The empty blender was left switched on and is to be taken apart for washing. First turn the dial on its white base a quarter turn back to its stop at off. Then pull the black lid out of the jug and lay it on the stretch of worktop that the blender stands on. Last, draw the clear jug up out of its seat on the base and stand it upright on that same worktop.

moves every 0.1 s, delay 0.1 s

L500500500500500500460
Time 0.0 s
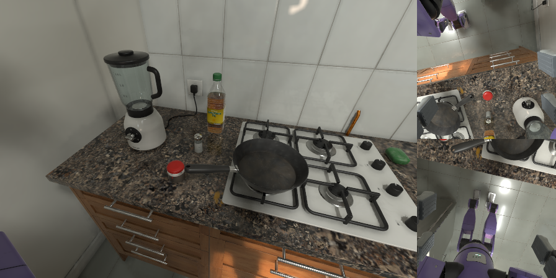C537 R518497312500600500596500473128e583463265 L438490297500600500404500527128e395470238

L498506505500498498460e493506505
L496514512501495496460e483515514
L493524520502492493500e471529526
L491532527503490491460e467537527
L491538532504488490460e472534516
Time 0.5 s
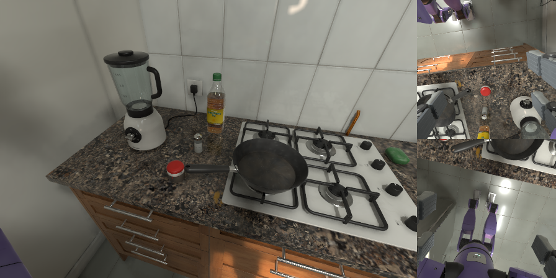C537 R518497312500600500596500473128e583463265 L436498303508600503402507518100e387477244

L493540532504486490460e481526501
L495541530505486490460e488517488
L495543530506486490463e489517485
L494543531507485490500e491515484
L494543531507485490500
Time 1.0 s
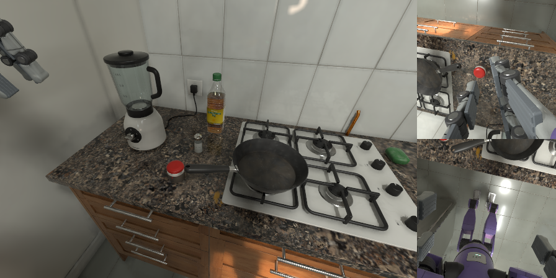C537 R518497312500600500596500473128e583463265 L432521321525595516404527494022e376491244

L495542530508486490500
L496542529509486490500
L496542528509486489500
L494541528509486489500
L494541528509486490500
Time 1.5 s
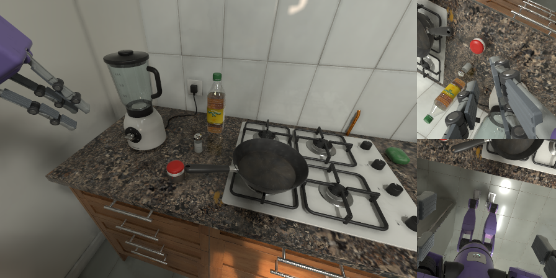C537 R518497312500600500596500473128e583463265 L430548339538584539417550474022e375495237

L494540527509487490500
L494538526510487489500
L493537526510487489500
L492537526510487489500
L491536526510488489500
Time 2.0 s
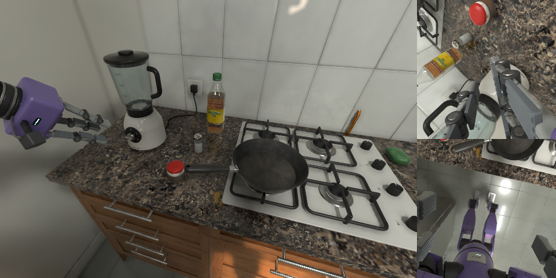C537 R518497312500600500596500473128e583463265 L428569354542566562438571467022e374497243

L490534526510488489500
L489533525510488488500
L487533525509488488500
L486531526509488488500
L485530525509489488500
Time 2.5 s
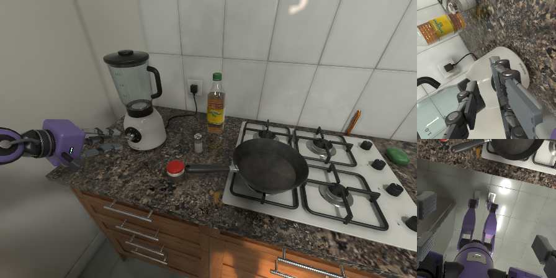C537 R518497312500600500596500473128e583463265 L424586367540546579461587470022e370507254

L485529525509490488500
L485528524509490488500
L485525523509490488500
L485520519507492489500
L487516515505493491500
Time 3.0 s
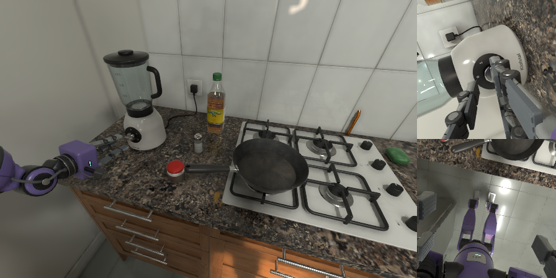C537 R518497312500600500596500473128e583463265 L418600380534522591488597481022e373516278

L491510509504495495500
hold
hold
L499500500
hold
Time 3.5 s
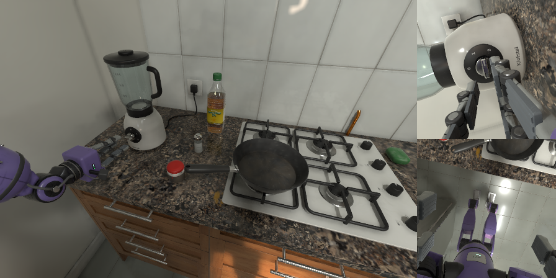C537 R518497312500600500596500473128e583463265 L415604383531516594495599485022e377521287

hold
hold
L498500501
hold
hold
L501501501
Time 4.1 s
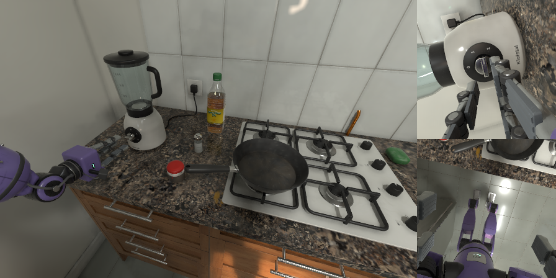C537 R518497312500600500596500473128e583463265 L414604383531516594495599485022e377521287

L504502505500499500500
L506502510
L507503513500499500500
L507503514
L506502512
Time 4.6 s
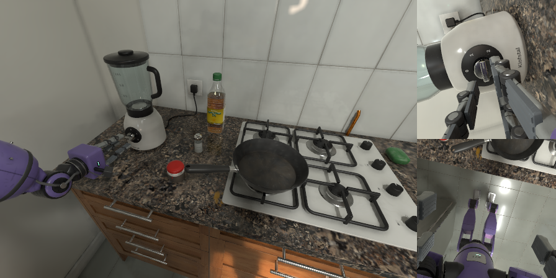C537 R518497312500600500596500473128e583463265 L416605387529516594495599485022e378523290

L502501509
L502501504
hold
hold
L500500501499500500488
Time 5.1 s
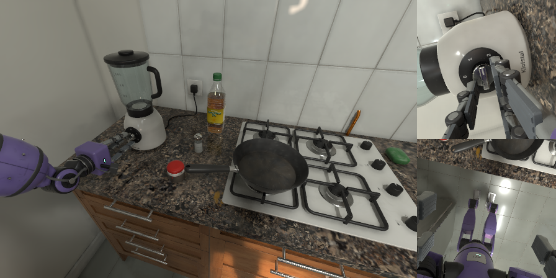C537 R518497312500600500596500473128e583463265 L418606391529516594495599485022e380524293

hold
L500500501500500500500
hold
hold
L500500501
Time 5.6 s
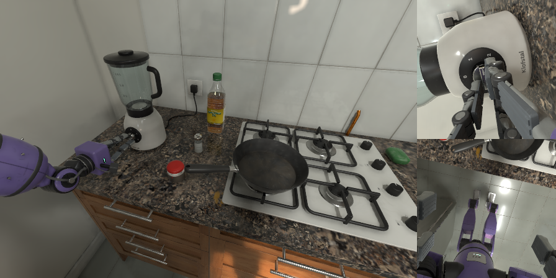C537 R518497312500600500596500473128e583463265 L418606391529516594495599484010e380524293

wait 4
L501500500
hold
hold
hold
L500501500498499492500
L500502500495497484500
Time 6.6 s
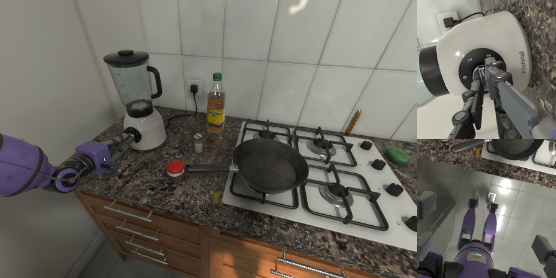C537 R518497312500600500596500473128e583463265 L418606391529517594495599484010e380524293

L500502500494497482500
L500502500494497482500
L501502500494497482500
L501502500494497482500
L501502500494497482500
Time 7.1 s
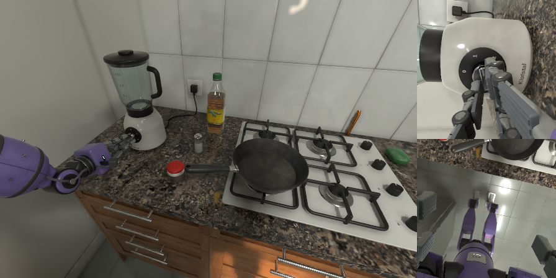C537 R518497312500600500596500473128e583463265 L418607391529517594529592475010e380525293

L501502500495497482500
L501502499495497482500
L501502499494497483500
L501502499494497483500
L501502499494497482500
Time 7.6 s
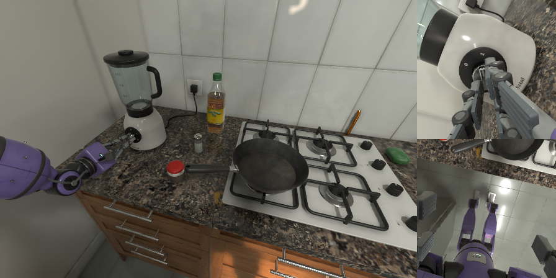C537 R518497312500600500596500473128e583463265 L419608390529516594562572468010e379526293

L502502499494497482500
L502501499494497482500
L502501499494497482500
L502501499494497482500
L502501499495497482500
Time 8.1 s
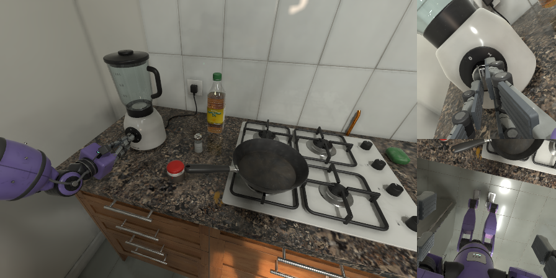C537 R518497312500600500596500473128e583463265 L420609390529517594585541466010e379527293

L502501499495497482500
L502501499494497482500
L502500498494497483500
L502500498495497485500
L501500499496497487500
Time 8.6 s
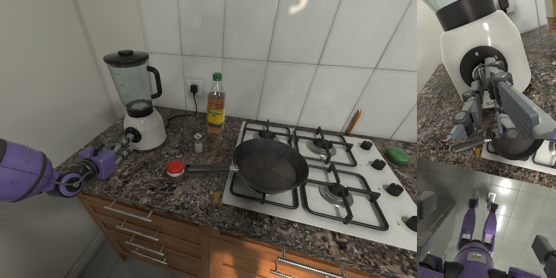C537 R518497312500600500596500473128e583463265 L421609389529517594594510469010e379527293

L500500500498499493500
hold
L500500500500500500500
hold
L500500500500500500521
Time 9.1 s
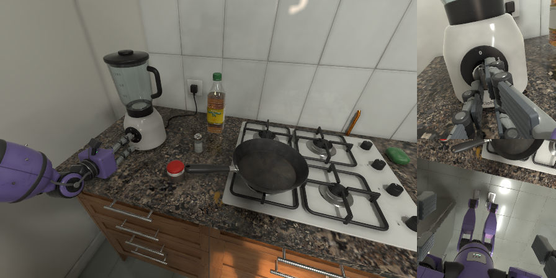C537 R518497312500600500596500473128e583463265 L421609389529517594596497471010e379528292

hold
hold
hold
hold
hold
hold
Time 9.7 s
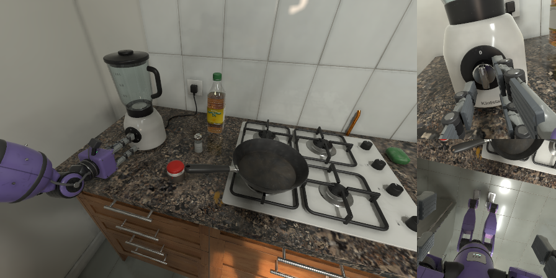C537 R518497312500600500596500473128e583463265 L421609389529517594596497471032e379528292

hold
L499496494
L497491488499499500500
L496483486498496499500
L498474489498494498536
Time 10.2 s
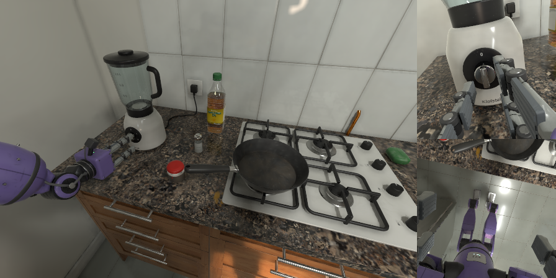C537 R518497312500600500596500473128e583463265 L420605385526518595596496474031e377524288

L501463494496492498500
L503455498494490498500
L505449501494489497500
L505447503494489497500
L505447503494488497500
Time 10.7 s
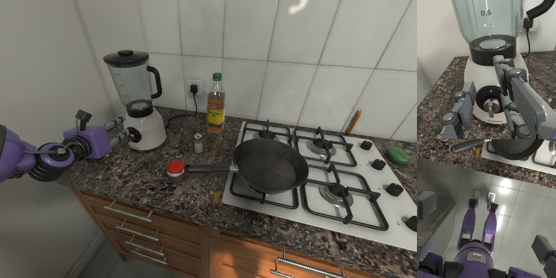C537 R518497312500600500596500473128e583463265 L421583384511525596599491491031e373514276

L505447503494488497500
L505447504494488497500e498497492
L505447504494488496500
L506448503494488496500
L505450503493488497500
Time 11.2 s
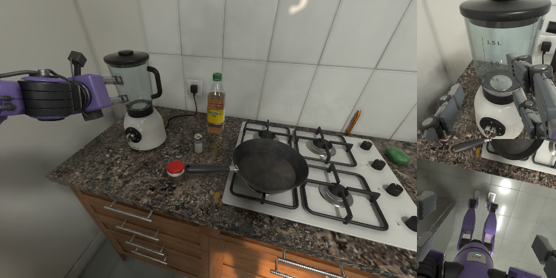C537 R518497312500600500596500473128e583463265 L425550386489537592597484518067e373510270

L505450505493488497500
L505452507492488497500
L504460511491490496500
L503470516489492495500
L502481522487495494500
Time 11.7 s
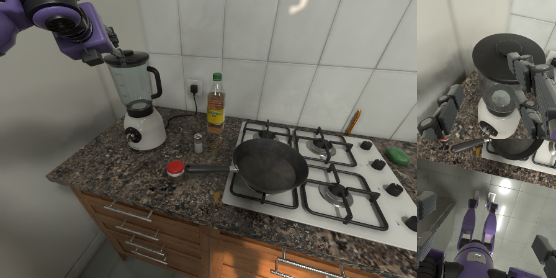C537 R518497312500600500596500473128e583463265 L427526391476554581591483539067e380508286

L501490527486497493500e522492530
L500496530485499493500
L501496531484500492500
L501498531483499492500
L501498531484499492500
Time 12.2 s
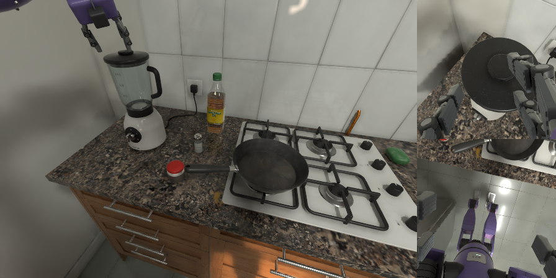C537 R518497312500600500596500473128e583463265 L427522405484577561587482546067e391504300

L501498530486499493500
L500498527487499494500
L500499522490499495500
L500499516493499497500
L499500508497499499500
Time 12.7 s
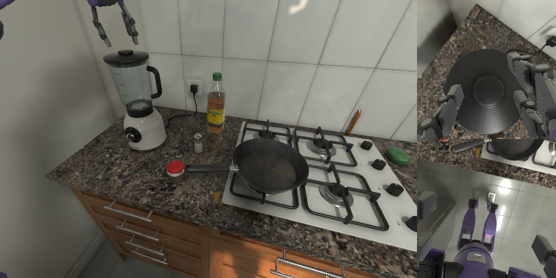C537 R518497312500600500596500473128e583463265 L428522419495592538585483550067e416501318

hold
hold
L497500500
hold
L500500501
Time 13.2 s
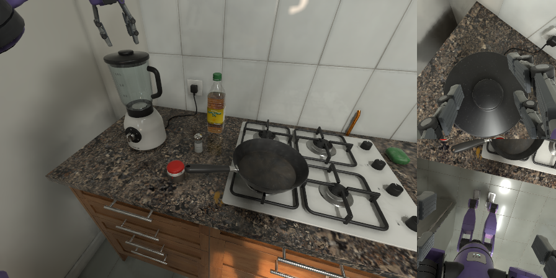C537 R518497312500600500596500473128e583463265 L428522420495593537584484551067e422500321

L500502501
L500507500
L500511500
L500513500
L500512500
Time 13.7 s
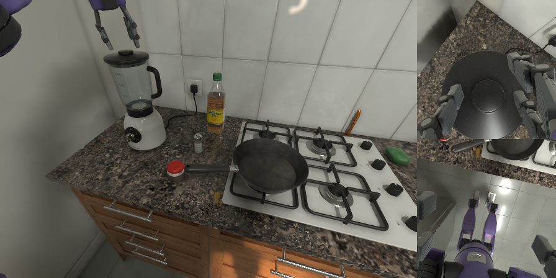C537 R518497312500600500596500473128e583463265 L428525420495593537584484551067e420502321

L500509500499501500500
L500506500
L501502500500500500500
hold
L500500500
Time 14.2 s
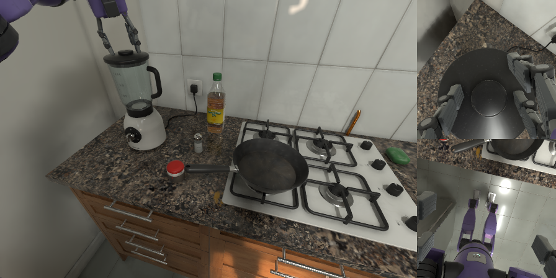C537 R518497312500600500596500473128e583463265 L428529420495593537585484551067e418504321

L500500500500500500460
L500500500500500500460
L500500500500500500460
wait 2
L500500500500500500460
L500500500500500500460
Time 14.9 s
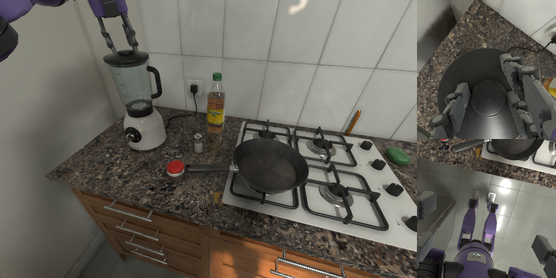C537 R518497312500600500596500473128e583463265 L428529420495593537585484551049e418504321

L500500500500500500490
L500500500500500500490
L500500500500500500490
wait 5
L500494500
L500488500
L501484500
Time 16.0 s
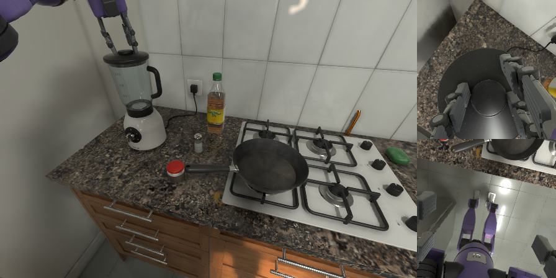C537 R518497312500600500596500473128e583463265 L428527420495593537585484551049e419503321

L500486500
L500491500
hold
L499500500
hold
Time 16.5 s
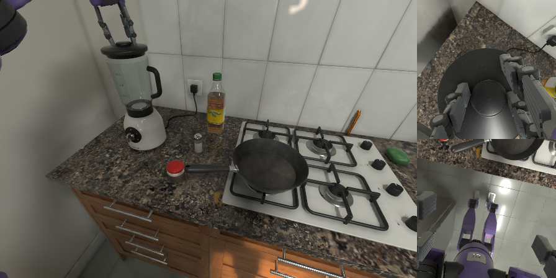C537 R518497312500600500596500473128e583463265 L428522420495593537585484551049e422501322

hold
hold
L490500494
L479499487
L467499481e467500484
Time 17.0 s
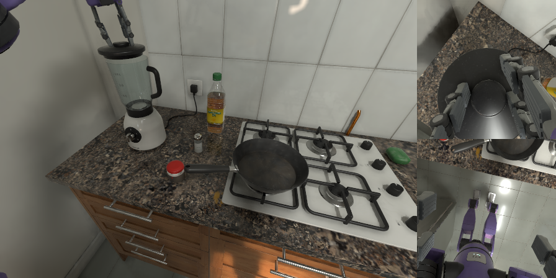C537 R518497312500600500596500473128e582463265 L425522419494593537585485551049e420501320

L459499477e464501480
L455498474e463502476
L455499473e465503474
L455500474
L457503475
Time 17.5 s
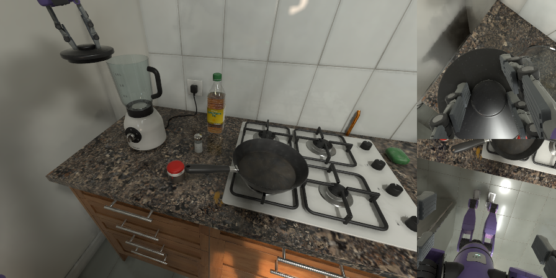C537 R518498312500600500596500473128e583463265 L402522405495592538585484551049e400502308

L464512479
L473522485
L484535491
L492545496
L497551498
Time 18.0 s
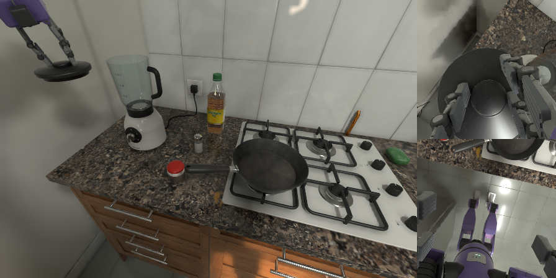C537 R518498312500600500596500473128e583463265 L387534397495593537585484551049e387507296

L499552499
L499553499
L499553499
L499554499
L499553499
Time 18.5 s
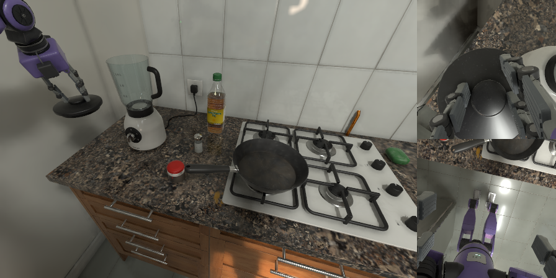C537 R518498312500600500596500473128e583463265 L386564396495593537585484551049e381512290

L498553499
L499553500e501506504
L499554500
L500552500
L499548499
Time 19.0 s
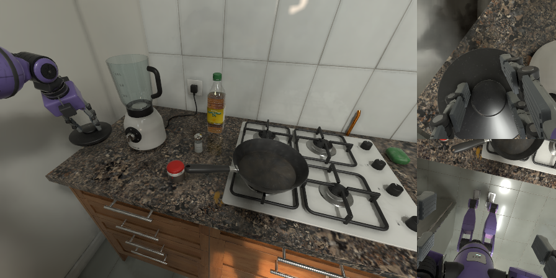C537 R518497312500600500596500473128e583463265 L386597396495593537585484551049e380518292

L499542499
L499532500
L500523500
L501513500
L500507499
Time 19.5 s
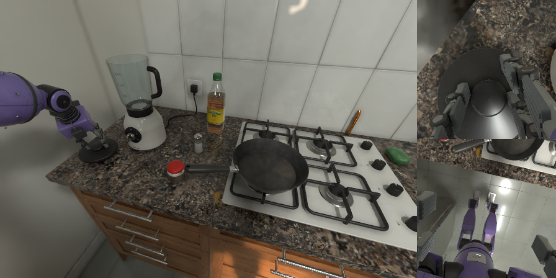C537 R518497312500600500596500473128e583463265 L385613396495593537585484551049e381522295

hold
hold
hold
L500500501500500500519
hold
L500500500
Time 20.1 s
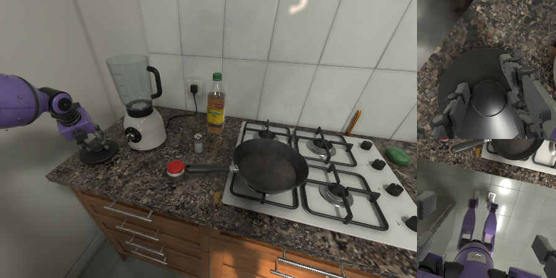C537 R518497312500600500596500473128e583463265 L385614396495593537585484551049e381523295

hold
hold
hold
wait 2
L500490500
L501479500500501500500
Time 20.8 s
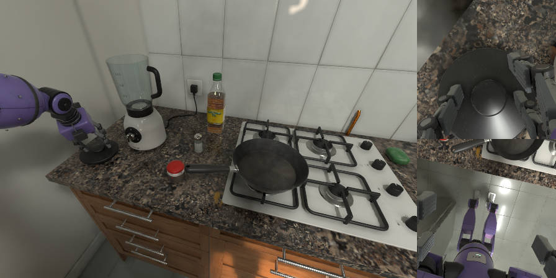C537 R518497312500600500596500473128e583463265 L385614395495593537585484551068e381523295

L503469501500502501500
L505462502499503501482
L506456503499504501500
L507452504500504501500
L508452504499505501500e502489498
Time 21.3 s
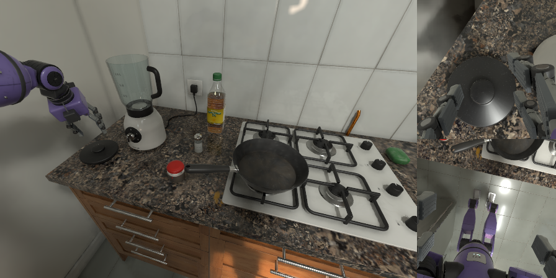C537 R518497312500600500596500473128e583463265 L387593397496593537587486546068e380518292

L509451505499506501500e504489501
L509451505499506501500e504492502
L509452505499506501500e505494504
L509452505500506501500e507491507
L509451505500505502500e509491510
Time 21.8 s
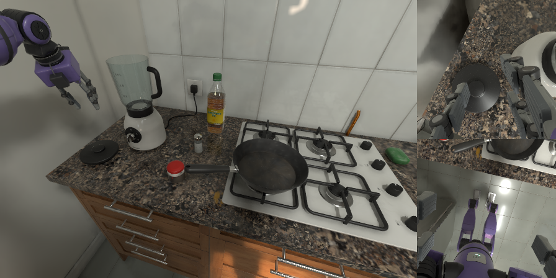C537 R518498312500600500596500473128e583463265 L393564399498593537593488535050e383512293

L509451505499505502500
L509451505499506501500
L511454506500506501500
L512457507500506502500
L517464509499506502500
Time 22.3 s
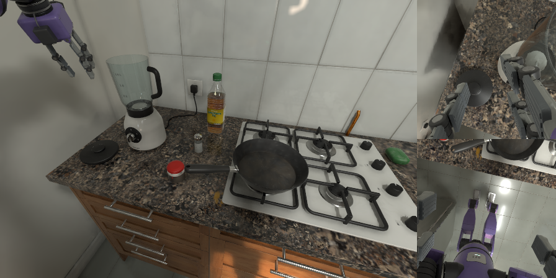C537 R518498312500600500596500473128e583463265 L397539402500593536596490526050e388509299

L523472512499506502500
L528483515500505502500
L529492515500504502500
L526498513500504501500e518494513
L521500511500503501500
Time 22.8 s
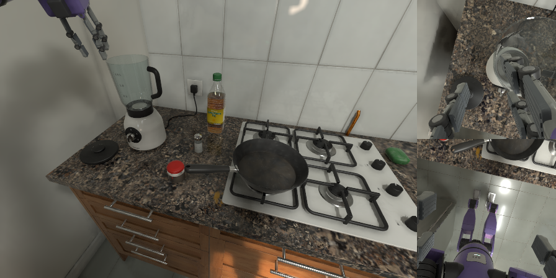C537 R518498312500600500596500473128e583463265 L411528409501594534599493515050e401505310

L512500506
hold
L500500500
hold
L500502500
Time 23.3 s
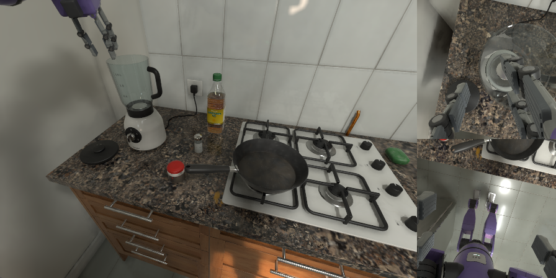C537 R519498312500600500596500473128e583463265 L416529411501594534599494514050e405504313

L500509503
L500517506
L500524509
L500527510
L500525510
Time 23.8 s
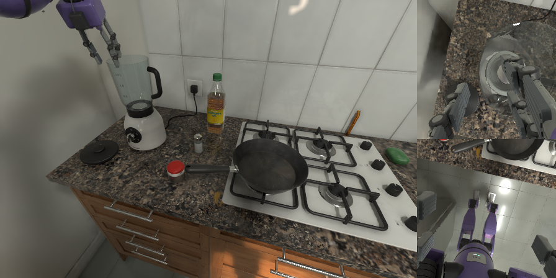C537 R518498312500600500596500473128e583463265 L416537414501594534599494514050e404507314

L500520508
L500511504
L500503501501501500500
hold
L500500499500500500460
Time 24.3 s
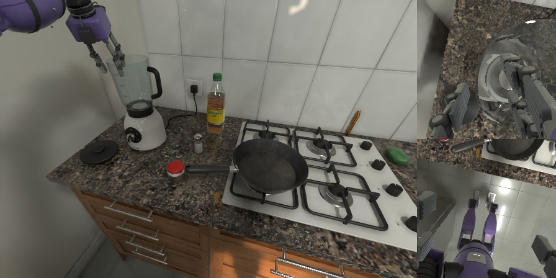C537 R518498312500600500596500473128e583463265 L416544417501594535599494513050e404510315

L500500500500500500460
L500500500500500500460
hold
hold
hold
hold
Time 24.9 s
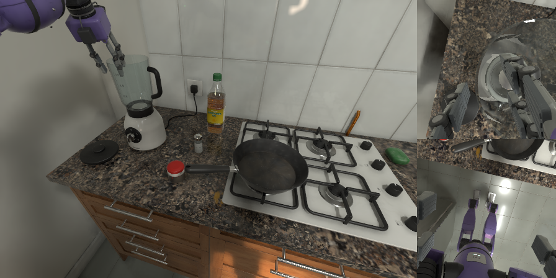C537 R518498312500600500596500473128e583463265 L416544417501594535599494513050e404510315

hold
L500500500500500500460
L500500500500500500469
hold
hold
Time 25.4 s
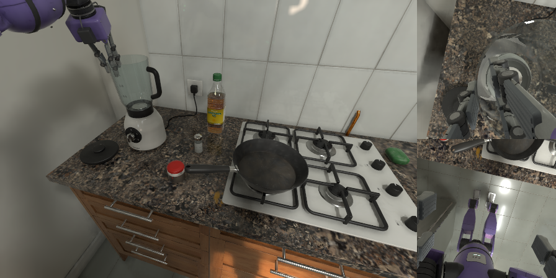C537 R518498312500600500596500473128e583463265 L415544417501594535599495513019e404510315

hold
hold
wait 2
L501499501
hold
hold
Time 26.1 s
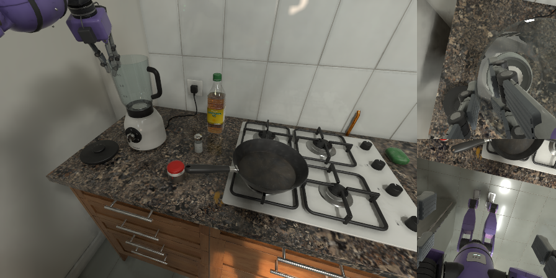C537 R518498312500600500596500473128e583463265 L416544417500594534599496513018e405510315

L501493501
L501487500
L500482499
L500480498
L501486498
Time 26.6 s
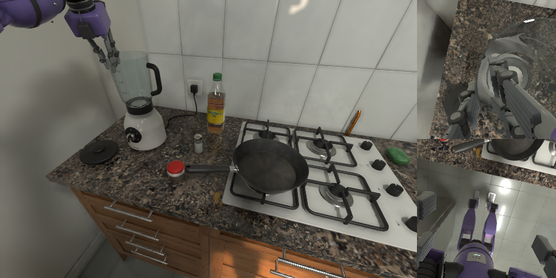C537 R518498312500600500596500473128e583463265 L416541417500594534599496513018e406509315

hold
L500498500500500498500
L500498500500500497500
hold
L500497496
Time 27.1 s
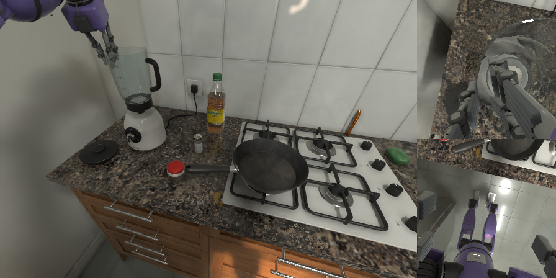C537 R518498312500600500596500473128e583463265 L416538417501594534599495513018e408508316

L499497487
L498497476
L497497464e466497471
L497496455e464496465
L497496449e464499461
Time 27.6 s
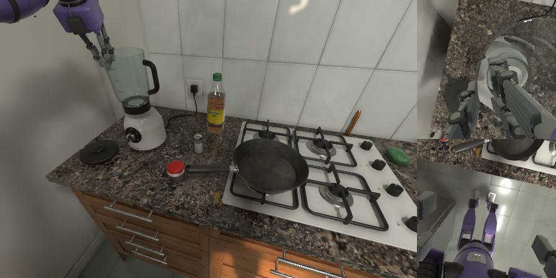C537 R518498312500600500596500473128e583463265 L415537405500593536599495513018e393507303

L497497447499500497500e467500460
L497499449e471500460
L497505453
L497515461
L498526470
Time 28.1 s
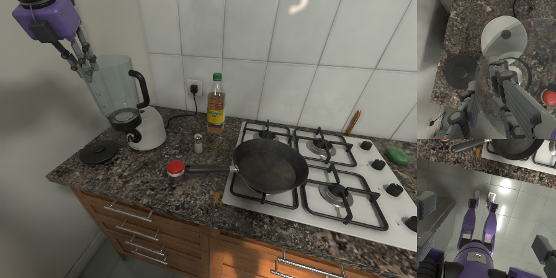C537 R518497312500600500596500473128e583463265 L414538381501593536599494513018e380507286

L499537480
L499544486
L499548489
L499547489
L500542490
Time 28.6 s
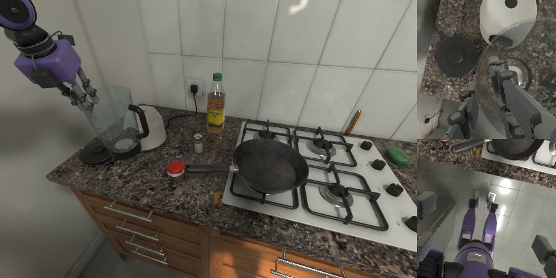C537 R518498312500600500596500473128e583463265 L413560370501593536599494513018e374509273

L500536492
L500527494
L499519496
L500510498
L501504498
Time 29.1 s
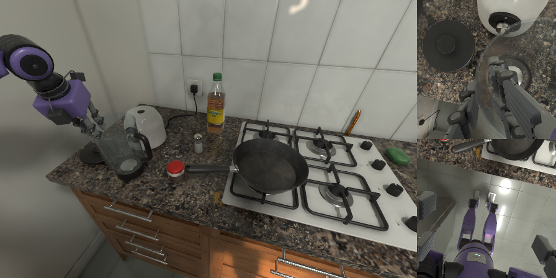C537 R518498312500600500596500473128e583463265 L413580366501594535599494513018e373509271

L501499499
hold
hold
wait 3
L500497498
hold
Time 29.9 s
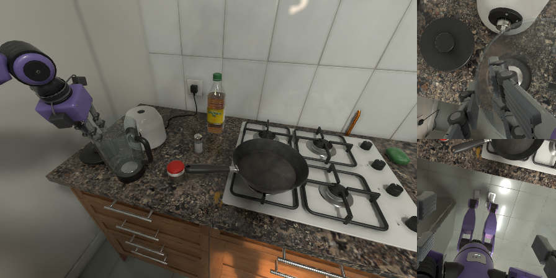C537 R518498312500600500596500473128e583463265 L413582366501594535599494513018e373509271

hold
L501498499
hold
L501500500500500500525
hold
hold
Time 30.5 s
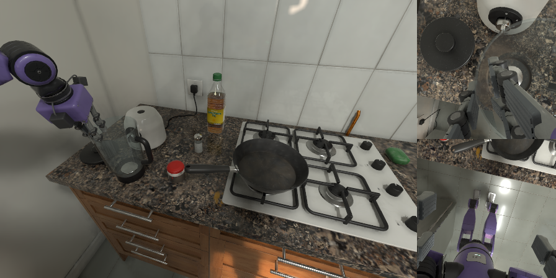C537 R518498312500600500596500473128e583463265 L413582366500594534599495513018e373509271

hold
hold
hold
L500499499500500500540
L500493497500500500540e498502496
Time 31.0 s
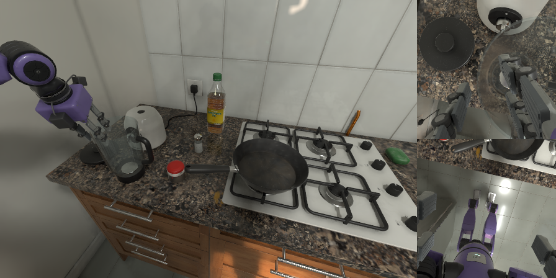C537 R518498312500600500596500473128e583463265 L413581366501594535599494513053e373509271

L500485494500500500540e497502492
L499477491500500500540
L499472489500500500540
L500466488500500499540
L500464487499500500540
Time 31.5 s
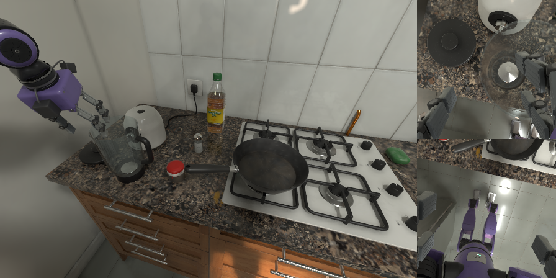C537 R518497312500600500596500473128e583463265 L412570362501594535599494513091e372509266

L499462486500500500531
L500462486500500500500
L499468488
L500476492e498504499
L500487496e499503502
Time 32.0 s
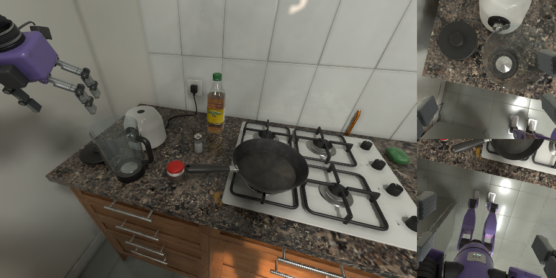C537 R518497312500600500596500473128e583463265 L412549354501594535599494513128e370509260

hold
hold
hold
hold
hold
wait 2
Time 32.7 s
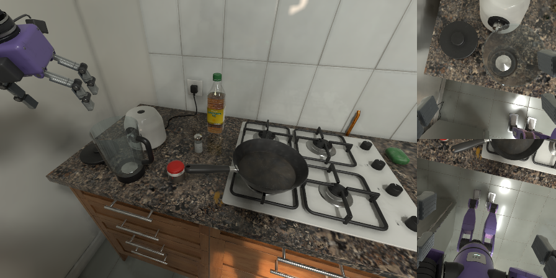C537 R518498312500600500596500473128e583463265 L412549354501594535599494513128e370509261

L500501501
hold
hold
hold
hold
hold
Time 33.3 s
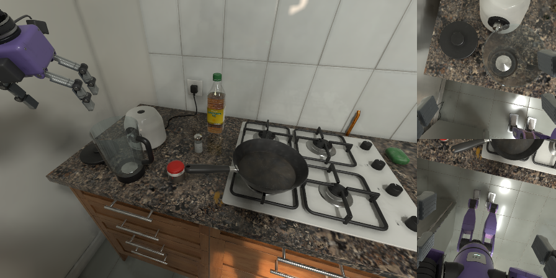C537 R518498312500600500596500473128e583463265 L412549354501594535599494513128e370509261

hold
hold
hold
hold
hold
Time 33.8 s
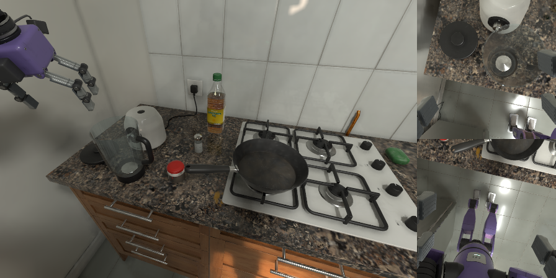C537 R518498312500600500596500473128e583463265 L412549354501594535599494513128e370509261

done
